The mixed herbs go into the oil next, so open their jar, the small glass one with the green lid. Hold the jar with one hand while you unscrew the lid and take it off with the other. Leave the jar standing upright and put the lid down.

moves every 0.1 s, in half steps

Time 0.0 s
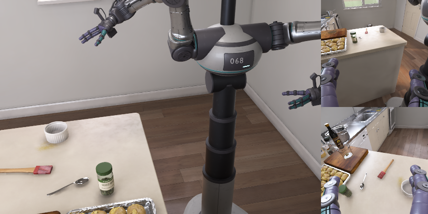C531 R437604531433543439437512577083t500450596i508549597m492549597e509564529 L595644494404526508512514598083t500550596i508451597m492451597e650601534

hold
R498504494505500503500t500504500i500496500m500496500 L492502499500498500500t500496500i500504500m500504500
R496510483515502508500t500507500i500493500m500493500 L480504498500496500500t500495500i500505500m500505500
R490522458531502518500t500510500i500490500m500490500 L463510497503492500500t500495500i500505500m500505500
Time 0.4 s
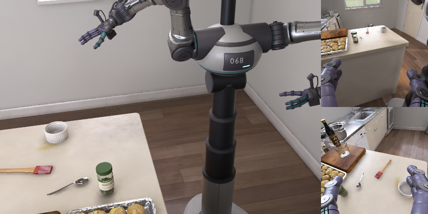C531 R437605528431545443438503578078t500455596i508544597m492544597e510565527 L592644494404526506510514599080t500546596i508455597m492455597e649601534

R487534432547502528500t500509500i500492500m500492500 L444514493506488500500t500496500i500504500m500504500
R487544411550504531500t500512502i500491502m500491502 L434518491506488500500i500501500m500501500
R489552398546508529500t500497500i500500499m500500499 L431518490504486502500t500486502i500511502m500511502
R496560393537512518500t500498499i500499499m500499499e550570441 L431518493504486502500t500501500i500501500m500501500
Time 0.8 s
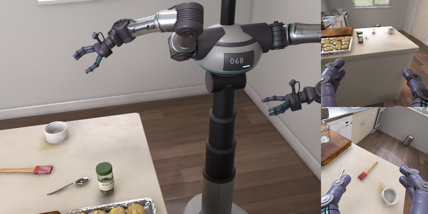C531 R434616508419546464445462574063t500462598i508537598m492537598e517581506 L578648492403525498500510600067t500538597i508460598m492460598e646603529

R502566395528514505500t500498499i500499499m500499499e538528483 L431520493504486502500t500498500i500503500m500503500
R510570402521518490500t500503499e503482513 L431520493504486502500t500485499i500512500m500512500
R516572408516522479500t500515500i500489500m500489500e456450535 L430518492504484502500t500502499i500498499m500498499
R519570418512522468500t500530496i500476498m500476498e417450542 L430520492504484502500
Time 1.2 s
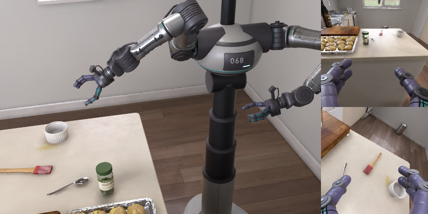C531 R436632487421559483451456575053t500468597i508532597m492532597e518579508 L562653490404524488489506599058t500534597i508465598m492465598e641610523

R525566431512522458500t500502500i500498500m500498500e400474533 L431522493504486502500
R523556441507518459500t500491500i500508500m500508500e399498521 L433520492504486502500
R524556451506514455500e408520510 L433522489504486502500
R522554458506512455500e418534502 L433524489503486503500
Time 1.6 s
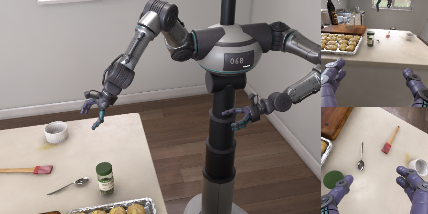C531 R442645474442582496449468579057t500466597i508534597m492534597e497578512 L547658487405523478478503598072t500542596i508459597m492459597e635624518

R521552461506510455500t500496499 L431524490503486503500
R521552461503508455500 L433524489504486502500
R521556461502504453500 L434524488505484503500
R520560462502502453500 L434526488503486503500
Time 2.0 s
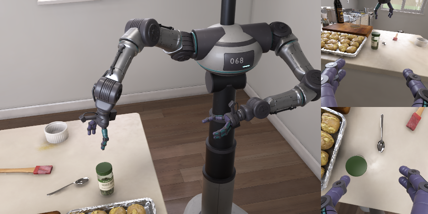C531 R447658465474597501444484581061t500463596i508536597m492536597e483591510 L532663485408522469468499595072t500542596i508459597m492459597e624645519

R517564467499500456500 L437528488498488501500
R512556477497500463500 L447522490497492503500
R505540488498500473500 L462514493498496501500
R503522495498500486500 L479508497
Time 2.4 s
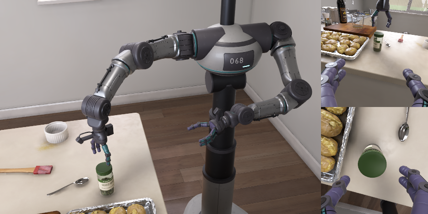C531 R449668461498600500442499581061t500463596i508536597m492536597e477608507 L522667483409521464464500593072t500542596i508459597m492459597e612654521

R502508499
hold
R500500500500500500500
L500500500
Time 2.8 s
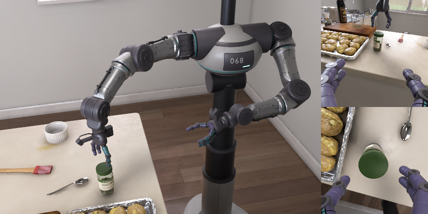C531 R450669461500600500442500581061t500463596i508536597m492536597e477610506 L521668483409521464463500593072t500542596i508459597m492459597e611654521

hold
Rt500502500
R500504500t500504500
R500514497t500509500i500495500m500495500
R500528497t500501500i500499500m500499500
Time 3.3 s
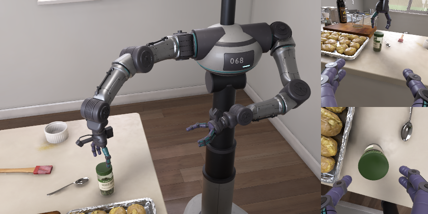C531 R450670461500600500442500581059t500466596i508536597m492536597e477611506 L521668483409521464463500593072t500542596i508459597m492459597e611654521

R500540497t500504500i500496500m500496500
R500536497t500514499i500488500m500488500
R500524500t500501500i500497500m500497500
R500512500t500495500i500502500m500502500
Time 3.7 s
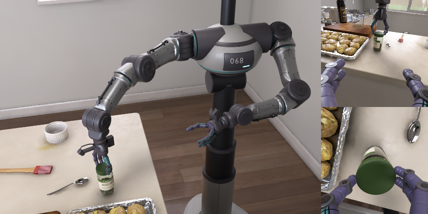C531 R450678460500600500442500581045t500473596i508529597m492529597e478618504 L521668483409521464463500593072t500542596i508459597m492459597e611654521

Rt500492500i500505500m500505500
hold
Rt500498500
hold
hold
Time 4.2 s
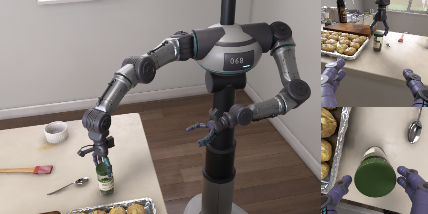C531 R450679460500600500442500581056t500466596i508533597m492534597e478618504 L521668483409521464463500593072t500542596i508459597m492459597e611654521

Rt500504500i500499500m500499500
Rt500506500i500496500m500496500
hold
Rt500503500i500496500m500496500
Ri500496500m500496500
Ri500496500m500496500
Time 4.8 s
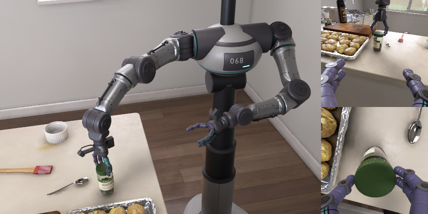C531 R450679460500600500442500581047t500471596i508529597m492529597e478618504 L521668483409521464463500593072t500542596i508459597m492459597e611654521

Rt500501500i500496500m500496500
Rt500503500i500495500m500495500
Rt500509499i500493499m500493499
Rt500527492i500480495m500480495
Rt500539479i500469488m500469488
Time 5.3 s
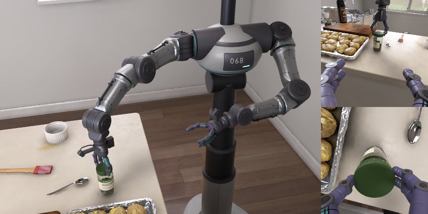C531 R450679460500600500442500581043t500472596i508526597m492526597e478618504 L521668483409521464463500593072t500542596i508459597m492459597e611654521

Rt500540476i500467486m500466486
R501494502t500541474i500464484m500464484
R504482502t500539476
R511468504
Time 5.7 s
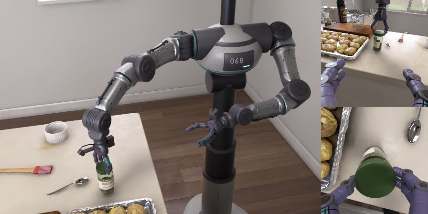C531 R450677460500600500442500581040t500475595i508526597m492526597e478616505 L521668483409521464463500593072t500542596i508459597m492459597e611654521

R533458511
R557456517
R573466524
R580476529e517428520
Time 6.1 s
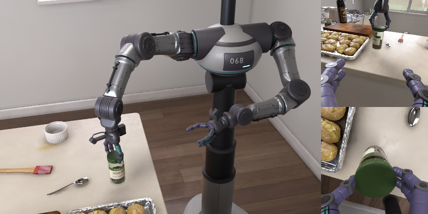C531 R459670462500600500442500581040t500475595i508526597m492526597e479599508 L521668483409521464463500593072t500542596i508459597m492459597e611654521

R583482529
R584482528
R584482528
R584482528
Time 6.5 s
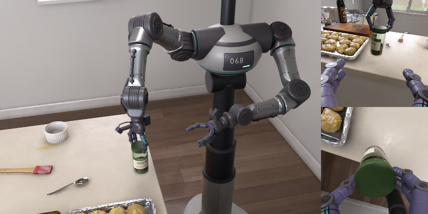C531 R479665469500600500442500581040t500475595i508526597m492526597e487586511 L521668483409521464463500593072t500542596i508459597m492459597e611654521

R583484529
R583484529e543466510 L500500500
R584482528e543468510 L493504498498500504500
R583482526e557468509 L485508495497500508500
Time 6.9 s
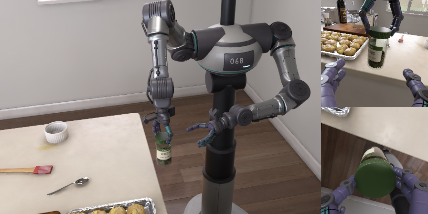C531 R498662475500600500442500582040t500475595i508526597m492526597e497578513 L520669482409520464463500593072t500542596i508459597m492459597e610655521

R582482528e567472511 L477514491495500512500
R577484526e567476514 L470520489493500516500
R561488522e554482511 L470518489494500518500
R544490515e540488510 L474516491495500515500
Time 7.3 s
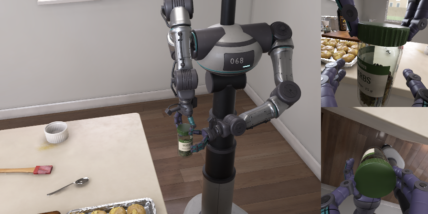C531 R514659481500600500442500582040t500475595i508526597m492526597e511572515 L514672480407507464464500593072t500542596i508459597m492459597e602655521

R528492508e525494508 L482512494495500510500
R514496504e515498505 L490506498497500505500
R505498503e507500502 L496500498
hold
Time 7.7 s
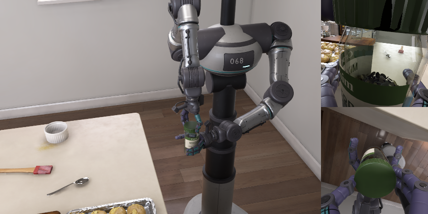C531 R518658482500600500442500581040t500475595i508526597m492526597e515571516 L512674479407502464464500593072t500542596i508459597m492459597e597656522

hold
Lt500499500
Lt500495500i500504500m500504500
L501498502t500494500i500505500m500505500
L501496502i500505500m500505500
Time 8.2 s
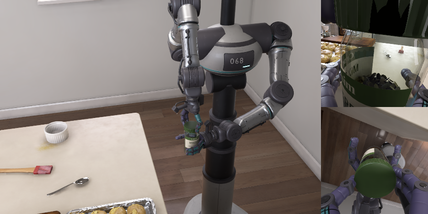C531 R518658482500600500442500581040t500475595i508526597m492526597e515571516 L512673479407502464464500593066t500538596i508462597m492462597e597656522

Li500505500m500505500
Li500505500m500505500
Lt500499500i500505500m500505500
Lt500498500i500505500m500505500
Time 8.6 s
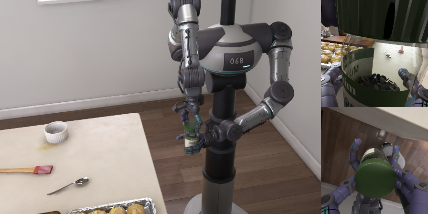C531 R518658482500600500442500581040t500475595i508526597m492526597e515571516 L512673479407502464464500593058t500536596i508467597m492467597e597656522

Lt500497500i500505500m500505500
L500500500t500497500i500505500m500505500
Lt500496500i500505500m500505500
Lt500496500i500505500m500505500
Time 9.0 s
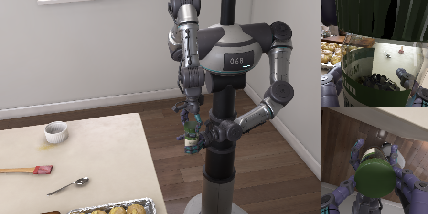C531 R518658482500600500442500581040t500475595i508526597m492526597e515571516 L512673479407502464464500593050t500533596i508472597m492472597e597656522

Lt500496500i500505500m500505500
Lt500496500i500505500m500505500
Lt500496500i500505500m500505500
Lt500496500i500505500m500505500
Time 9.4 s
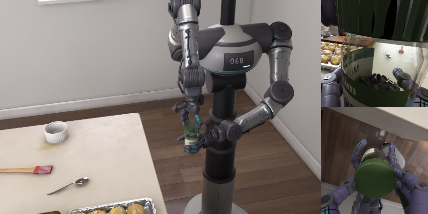C531 R518658482500600500442500581040t500475595i508526597m492526597e515571516 L512673479407502464464500593039t500528596i508478597m492478597e597656522

Lt500495500i500505500m500505500
Lt500495500i500505500m500505500
Lt500495500i500505500m500505500
Lt500495500i500505500m500505500
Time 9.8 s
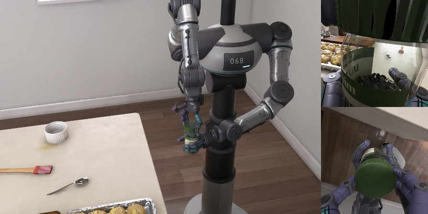C531 R518658482500600500442500581040t500475595i508526597m492526597e515571516 L512673479407502464464500593029t500523596i508483597m492483597e597656522

Lt500495500i500505500m500505500
Lt500501500i500505500m500505500
Li500505500m500501500
Lt500483494i500511496m500511496
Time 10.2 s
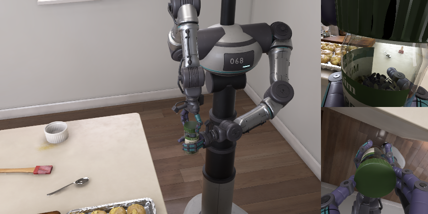C531 R518658482500600500442500581040t500475595i508526597m492526597e515571516 L512673479407502464464500593023t500521596i508488597m492487597e597656522

Lt500467482i500520489m500521489
Lt500461470i500526482m500528481
R497500505 Lt500467474i500523485m500524485
R493502511 Lt500471478i500519490m500520489
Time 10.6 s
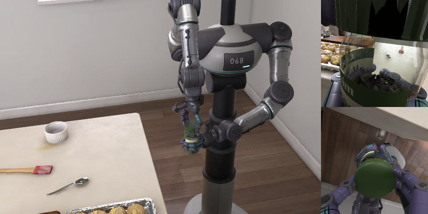C531 R518658482500600500442500582040t500474595i508525597m492526597e515571517 L512673479407502463463500593004t500512592i508497591m492496591e597656522

R494502508500496500500 Lt500472480i500516493m500517492
R495500507501490502500 Lt500471479
R495500504501478502500i500467485m500467485
R497500503501466502500
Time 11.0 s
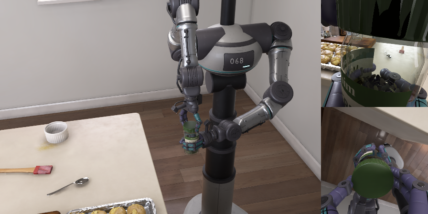C531 R517658483500600499436500577040t500472595i508523597m492523597e514571517 L511673479407502463463501593006t500512593i508496592m492495592e597656522

R497500503500460500500
R497500503502460499500t500543476i500469486
R497500503501472502500
R497500503501486502500
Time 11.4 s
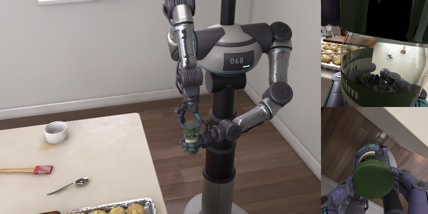C531 R517658483501600499421501561040t500472595i508522597m492523597e511571517 L511673479408502461461501592006t500512593i508496592m492495592e597657523

hold
hold
R501500507501490502500
R502500509501486502500 Lt500471477i500517491
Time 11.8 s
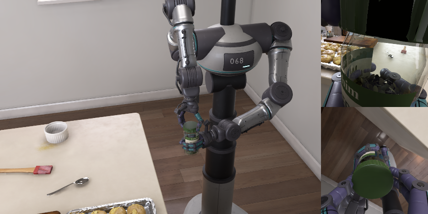C531 R517658483501600500421501561040t500472595i508522597m492523597e511571517 L511673479408502461461501592006t500512593i508496592m492495592e597657523

R501500507501478502500
R498500507501472502500
R497500505501478502500 Li500515493
R498498504501486502500
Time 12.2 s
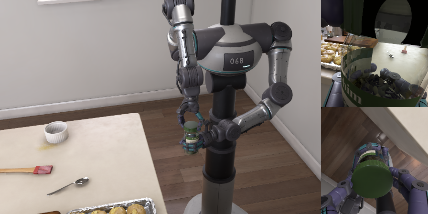C531 R517658483501600499415501552040t500471595i508522596m492523597e511571517 L511674479408502460460502592005t500512593i508497591m492495592e597658524

hold
R500500506
hold
R497500503501488502500
R496500501501484502500
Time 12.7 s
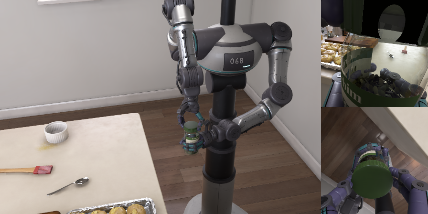C531 R517658483500600500413501550040t500471595i508522596m492523597e510571516 L512674479408502460460502592005t500512593i508497592m492495592e597658524

R497498503501478502500
R497498503501472502500
R497500503501476502500
hold
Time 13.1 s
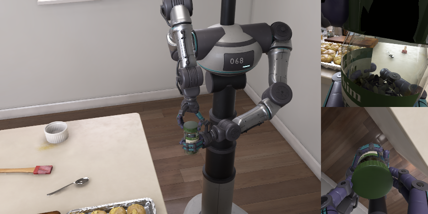C531 R517658482500600500409500541040t500471595i508521596m492523597e509572516 L511674479408502460460501592005t500512593i508497592m492496592e597658524

Lt500471476m500517492
hold
hold
R499500508500490500500
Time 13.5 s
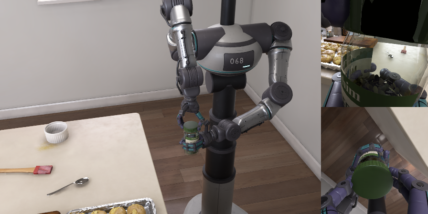C531 R517658483500600500408500540040t500471595i508521596m492523597e509572516 L511674479408502461461501592005t500512592i508497592m492495592e597657523

R502500511500486500500
R499500508501478502500
R497500505501472502500
R497500505501480502500 L503498500504506502500
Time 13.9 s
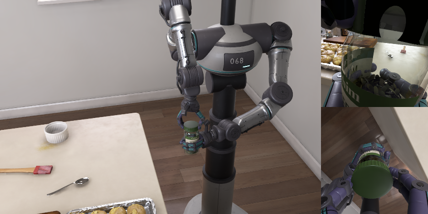C531 R517658483500600499404501529040t500471595i508521596m492523597e508572517 L511673479408502461461502592005t500512592i508497592m492495592e597657523

R498500507501490502500
R500500506
hold
R498500504500494500500
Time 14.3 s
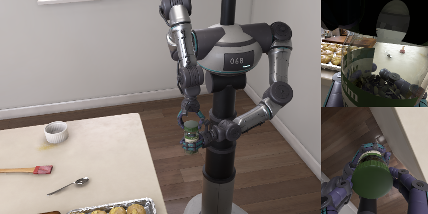C531 R517658483500600499403500526040t500471595i508521596m492523597e508572517 L511673479407502462462502593004t500512592i508497592m492495592e597657523

R504498499500470500500
R512498492503444500500e479510491
R510498494503422500500e469512492
R504498499500406500500e465510496
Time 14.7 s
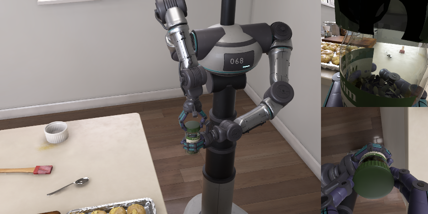C531 R519658482500600500402500480040t500472595i508522596m492524596e505573515 L512673479407502463463501593004t500511592i508497592m492496592e597656522

R503498503499400498500
R503498503502398499500
R503498503502398499500
R503498503502398499500e458520497 L500498500
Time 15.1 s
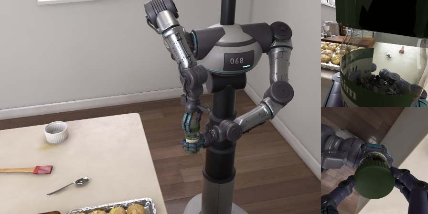C531 R519658482500600500443500418040t500473595i508523596m492525596e497576515 L512673479407502463463500593004t500511592i508497592m492496592e597656522

R503500503502398499500
R500500503502400499500
R501498504502400499500
R501498504502400499500e466524497
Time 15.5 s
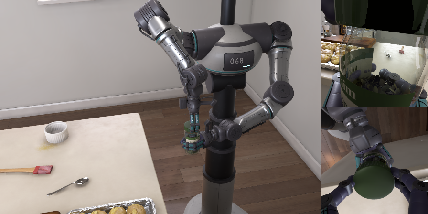C531 R519658482500600500515500401040t500473595i508523596m492525596e490580514 L512673479407502463463500593004t500511592i508497592m492496592e597656522

R500500503500400500500
R498500501501400502500
R498500501501400502500
R498500501503400500500e476524497
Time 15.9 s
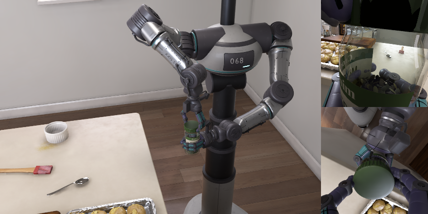C531 R519658482500600499573499432040t500473595i508523596m492525596e484584514 L512673479407502463463499593004t500511592i508496592m492496592e597656522

R498498501503400500500
R498498501501400502500
R498500501500400503500
R499500498500400500500e485520497 Li500515493m500516493
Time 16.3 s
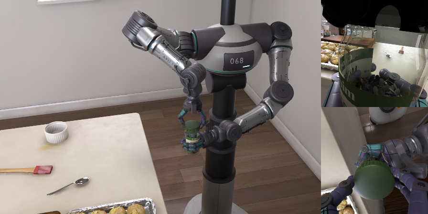C531 R519657483500600500599500511040t500473595i508523596m492525596e480588514 L512673479407502463463499593004t500511592i508496592m492496592e597656522

R499498498500400500500
R499500498498402501500
R499500498498400501500
R499498498500400503500e492516497
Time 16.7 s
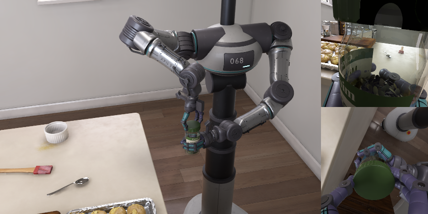C531 R518657483500600500565500576040t500473595i508523596m492525596e478592513 L512673479407502463463499593004t500511592i508496592m492495592e597655522

R500498497498400501500
R500498497500408500500i500469486m500466484
R502494499500442500500
R502488499
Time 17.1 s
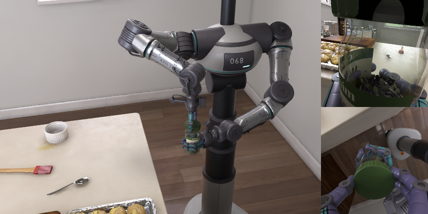C531 R518657483500600500516500599040t500473595i508523596m492525596e476594513 L512673479407502463463499593004t500511592i508496592m492495592e597655522

R502482499
R501478502 Lt500472479i500520488m500521488
R501478502
R500482500
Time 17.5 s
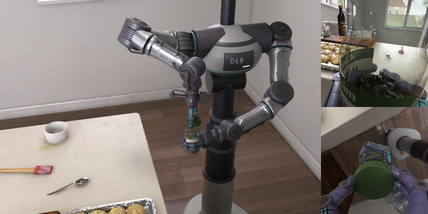C531 R518652482500600500516500599040t500473595i508523596m492525596e476593514 L512673479407502463463500593004t500512592i508497591m492496591e597656522

R500490500
hold
hold
R487498506500502500500
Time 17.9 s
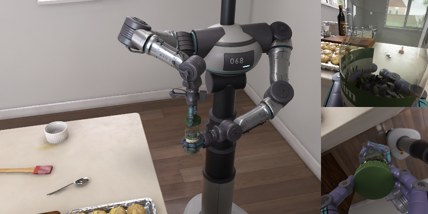C531 R518651482500600500517500599040t500473595i508523596m492525596e476592515 L512673479407502463463500593003t500511592i508497591m492496591e597656522

R465498511500504500500
R439496518500508500500
R421496525500512500500e435550556
R416510528500514500500
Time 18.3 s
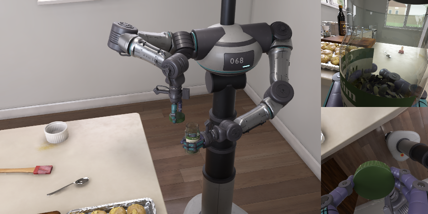C531 R504651487500600500524500597040t500473595i508523596m492525596e466599523 L512673479407502463463500593003t500511592i508497591m492496591e597656522

R417528526500514500500
R429548524501514502500
R439564521501514502500
R442570518498514501500e485596553
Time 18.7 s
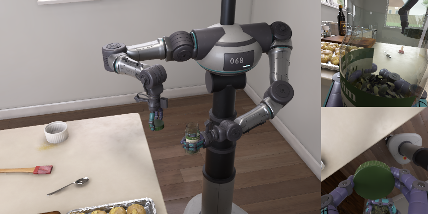C531 R488663492501600500534500594040t500473595i508523596m492525596e456620536 L512673479407502463463500593003t500511592i508497591m492496591e597656522

R442572518498514501500e496576551
R440572519501516502500
R445572518500514500500
R445574518500508500500
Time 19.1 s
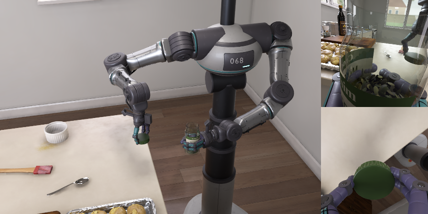C531 R475679496500600500544500590040t500473595i508523596m492525596e456635547 L512673479407502463463500593003t500511592i508497591m492496591e597656522

R445574518500504500500
R452576515e506524526
R465576511e508522512
R481562506e506514500
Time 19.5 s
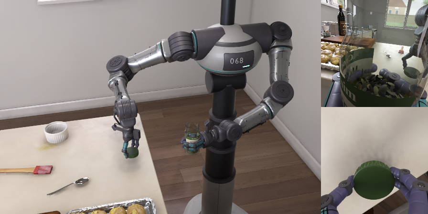C531 R466696499501600500545499590040t500473595i508523596m492525596e458640552 L512673479407502463463500593003t500511592i508497591m492496591e597656522

R491546502e503510495
R498530501
R500516500
R500506500498500501500
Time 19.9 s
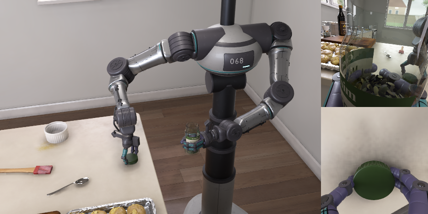C531 R465701499500600500544500590040t500473595i508523596m492525596e458642551 L512673479407502463463500593003t500511592i508497591m492496591e597656522

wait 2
Rt500534486i500475491m500473490
R500500500t500513498i500491498m500490498
Rt500499500i500500501m500500501
Ri500500501m500500501
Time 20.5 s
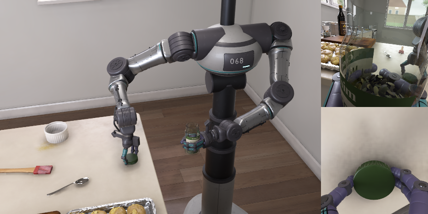C531 R465701499500600500544500590042t500472595i508524596m492526596e458642551 L512673479407502463463500593003t500511592i508497591m492496591e597656522

R501496502t500499500i500500501m500500501
R501490502i500501500m500501500
R500470500t500498500i500502499m500502499
R500446500t500494500i500508499m500506499e498492510
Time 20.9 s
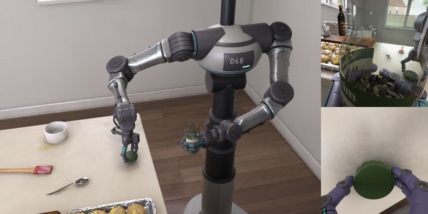C531 R465697499500600500544500590046t500469595i508526597m492528597e458640552 L512673479407502463463500593003t500511592i508497591m492496591e597656522

R501422502t500490500i500512499m500509499e498490513
R501406502500498500500t500491501i500512500m500510500e495486510
R500402500500494500500t500495501e496486501
R502400499500492500500
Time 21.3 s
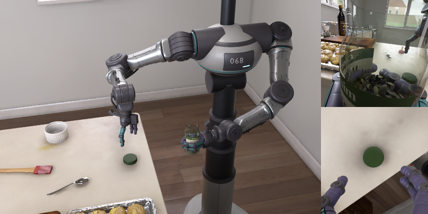C531 R465676499500600499542501591067t500460596i508538597m492538597e457638554 L512673479407502463463500593003t500511592i508497591m492496591e597656522

R507400499502492499500e491470487
R516402497502490499500e489456478
R535410489500490500500e491458468
R554422483500492500500e497458453
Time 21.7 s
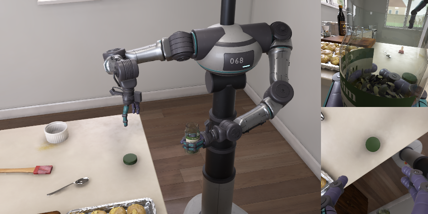C531 R471656497500600500535500594067t500460596i508539597m492538597e455630549 L512673479407502463463500593003t500511592i508497591m492496591e597656522

R571440479500492500500
R584460475500490500500
R593478473500490500500
R596490471500492500500
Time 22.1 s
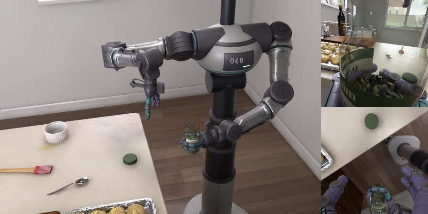C531 R487648492500600500529500596067t500460596i508539597m492538597e456619536 L512673479407502463463500593003t500511592i508497591m492496591e597656522

R596496471502492499500
R594500472502492499500
R594506472499492498500
R589512474499492498500
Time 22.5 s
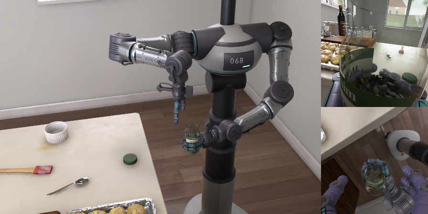C531 R511649485500600500523500597067t500460596i508539597m492538597e465606520 L512673479407502463463500593003t500511592i508497591m492496591e597656522

R567516480500492500500
R542516488
R519510494
hold
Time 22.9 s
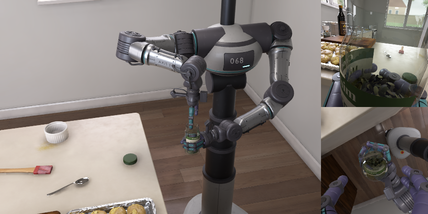C531 R519652482500600500520500598067t500460596i508539597m492538597e473602512 L512673479407502463463500593003t500511592i508497591m492496591e597656522

hold
hold
hold
R501506502t500502500i500498500m500498500
R501512502t500506500i500495500m500494500
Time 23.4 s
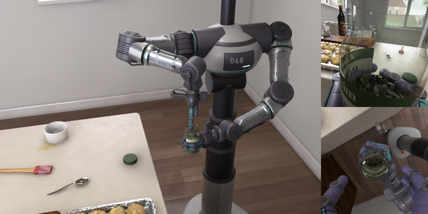C531 R519653482500600500520500598066t500461596i508538597m492538597e473602512 L512673479407502463463500593003t500511592i508497591m492496591e597656522

R500522500t500505500i500494500
R500528500i500494500m500494500
R500524500t500502500i500494500m500494500
R500516500i500495500m500494500
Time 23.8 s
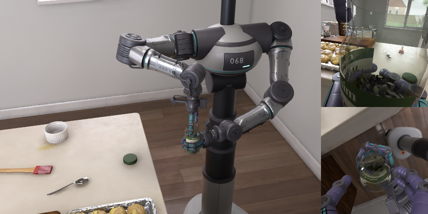C531 R519658482500600500520500598054t500466596i508531597m492531597e473604512 L512673479407502463463500593003t500511592i508497591m492496591e597656522

R500508500t500502500i500495500m500495500
Rt500503500i500495500m500495500
R500500503t500504500i500495500m500495500
Rt500504500i500495500m500495500
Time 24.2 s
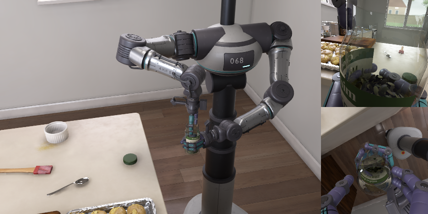C531 R519659482500600500520500598046t500469596i508526597m492526597e473604511 L512673479407502463463500593003t500511592i508497591m492496591e597656522

Rt500504500i500495500m500495500
Rt500504500i500495500m500500501
Rt500504500i500501500m500501500
Rt500505500i500501500
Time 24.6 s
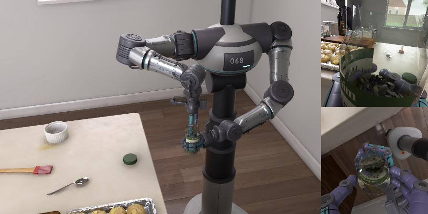C531 R519659483500600500520500598041t500473596i508525597m492526597e473604512 L512673479407502463463500593003t500511592i508497591m492496591e597655522

Rt500505500
Rt500501500i500499500m500499500
R500500500t500517496i500485497m500485497
Rt500532486i500472491m500472491
Rt500539474i500465484m500465484
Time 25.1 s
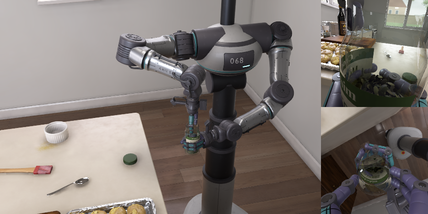C531 R519659482500600500520500598036t500476596i508524596m492524596e473604511 L512673479407502463463500593003t500511592i508497591m492496591e597656522

Rm500467485
Rt500539474i500465484m500465484 Lt500477486i500514493m500515493
R500498500i500465483m500465483 Lt500491496i500505498m500505498
Rt500537475 L500496500t500501500i500499500m500500501
Lm500499500
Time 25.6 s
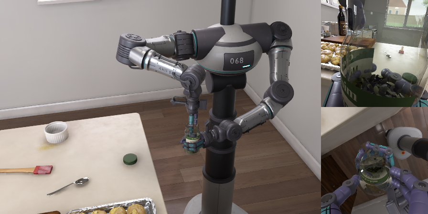C531 R519658482500600500520500598035t500477595i508524596m492524596e473604511 L512673479407502463463500593008t500515593i508496591m492495592e597656522

R501498502
Lt500497499i500500499m500500499
Lt500499499i500498500m500499499
Lt500505501i500489503m500490502
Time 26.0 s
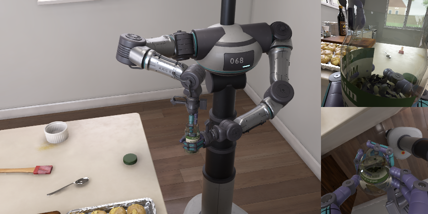C531 R519658482500600500520500598035t500477595i508524596m492524596e473604512 L512673479407502463463500593012t500516593i508494591m492493592e597656522

Lt500513502i500479505m500481504
Lt500519503i500471504m500473504
Lt500523501i500476502m500477502
Lt500524499i500484501m500484501
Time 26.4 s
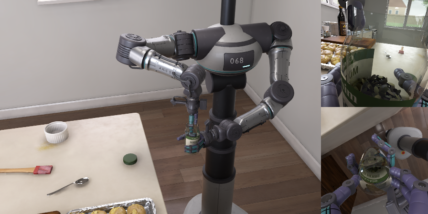C531 R519658482500600500520500598035t500477595i508524596m492524596e473604511 L512673479407502463463500593053t500534596i508469596m492470596e597655522

R499500498 L501500502t500521496i500491500m500491500
R488500495 L507502505i500496500
R474502491 L516502507t500498501i500498500
R456504488 L528500511t500490503
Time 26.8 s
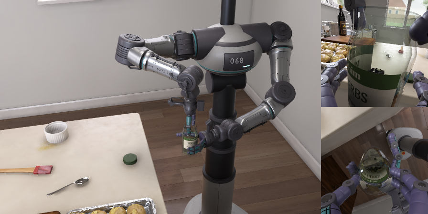C531 R516659481500600500520500598035t500477595i508524596m492524596e471605513 L513673480407502463463500593080t500552593i508461597m492461597e599656522

R439508484 L536500514t500488503
R432514485 L540498516
R429518487 L541496517
R430518489 L534496515502500493500t500498500
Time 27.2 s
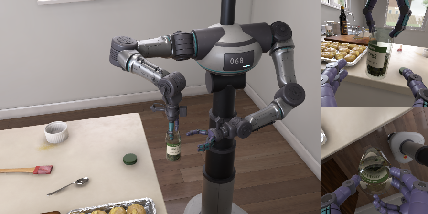C531 R501662478500600500520500598035t500477595i508524596m492524596e465609519 L522673483407502463463500593069t500541596i508461597m492461597e609659525

R430518489 L529494512505500488500
R430520489 L523492509507500484500
R430520489 L521492509509500479500
R430520489 L521492509507500478500
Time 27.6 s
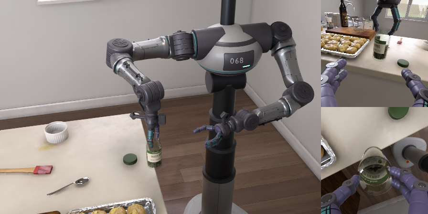C531 R488666476500600500520500598035t500477595i508524596m492524596e461613524 L527672485408513463463500593068t500540596i508461597m492461597e617658525

R431522490 L521490509507500478500
R437530491 L519488507509500479500e519484492
R445538492 L518488508509500479500e516482491
R464540494 L518488508509500479500e514476488
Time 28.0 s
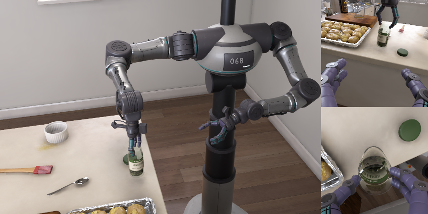C531 R472674473500600500520500598035t500477595i508524596m492524596e460616526 L532670487412533465463500593068t500540596i508461597m492461597e621655523

R482538497e502512493 L516488507509500479500e512474487
R494526500 L514492507507500484500e509480489
R498514501 L510494505505502490500e506486492
hold
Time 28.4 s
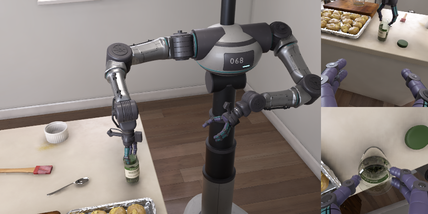C531 R469680473500600500520500598035t500477595i508524596m492524596e461618524 L535668488417545467463500593068t500540596i508461597m492461597e623650521

R500502500 L501498502500500497500
L500500500
hold
Rt500531484i500472489m500472489
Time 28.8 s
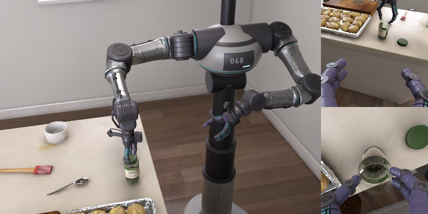C531 R469680473500600500520500598036t500477595i508524596m492524596e461618524 L535668488417546467463500593068t500540596i508461597m492461597e623650521

Rt500512497i500489498m500490498
R500500503t500499500i500500501m500500501
Ri500501500m500501500
R500500500i500501500m500501500
Rt500501500i500501500m500501500
Rt500499500i500503500m500503500
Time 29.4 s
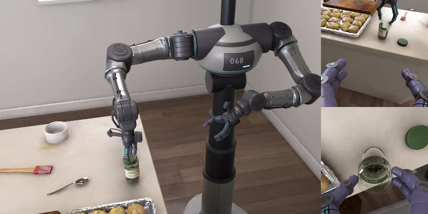C531 R469680473500600500520500598041t500474595i508526597m492526597e461618524 L535668488417546467463500593068t500540596i508461597m492461597e623650521

R501496502t500494500i500507500m500507500
R501488502t500488500i500510500m500510500
R500468500t500487500i500511500m500511500
R501450502498500501500t500491500i500507500m500507500
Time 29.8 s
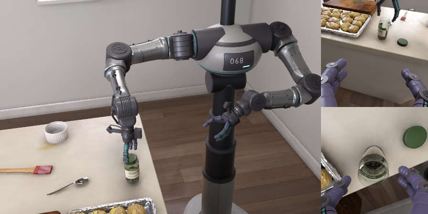C531 R469675473500600500520500598062t500463596i508536597m492536597e461617525 L535668488417546467463500593068t500540596i508461597m492461597e623650521

R502450506487498506500t500496500
R504458507475498514500
R508462512470500518500
R509464516469500519500
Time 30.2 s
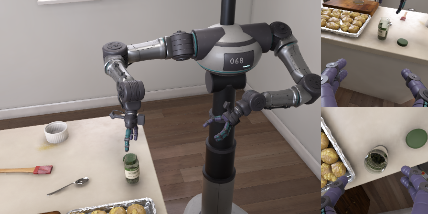C531 R470665475489598482518520596066t500461596i508538597m492538597e457619534 L535668488417546467463500593068t500540596i508461597m492461597e623650521

R509466516467500517500
R510468518469500516500
R510468518470500518500
R510468518472500516500
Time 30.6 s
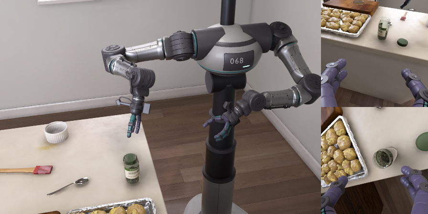C531 R472659478478590462515542590066t500461596i508538597m492538597e455625543 L535668488417546467463500593068t500540596i508461597m492461597e623650521

R509474513476500512500
R505484509484502509500
R503492503
R501498502498500501500
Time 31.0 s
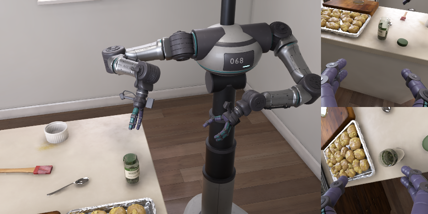C531 R473655479472582451512554583066t500461596i508538597m492538597e455627547 L535668488417546467463500593068t500540596i508461597m492461597e623650521

hold
hold
hold
hold
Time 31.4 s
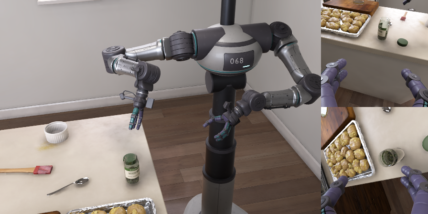C531 R473655480472582451512554583066t500461596i508538597m492538597e455627547 L535668488417546467463500593068t500540596i508461597m492461597e623650521

hold
hold
hold
hold
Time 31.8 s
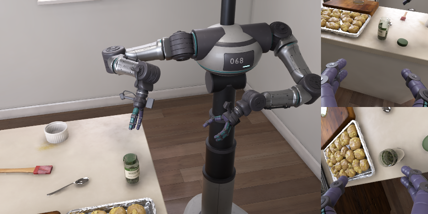C531 R473655480472582451512554583066t500461596i508538597m492538597e455627547 L535668488417546467463500593068t500540596i508461597m492461597e623650521

done
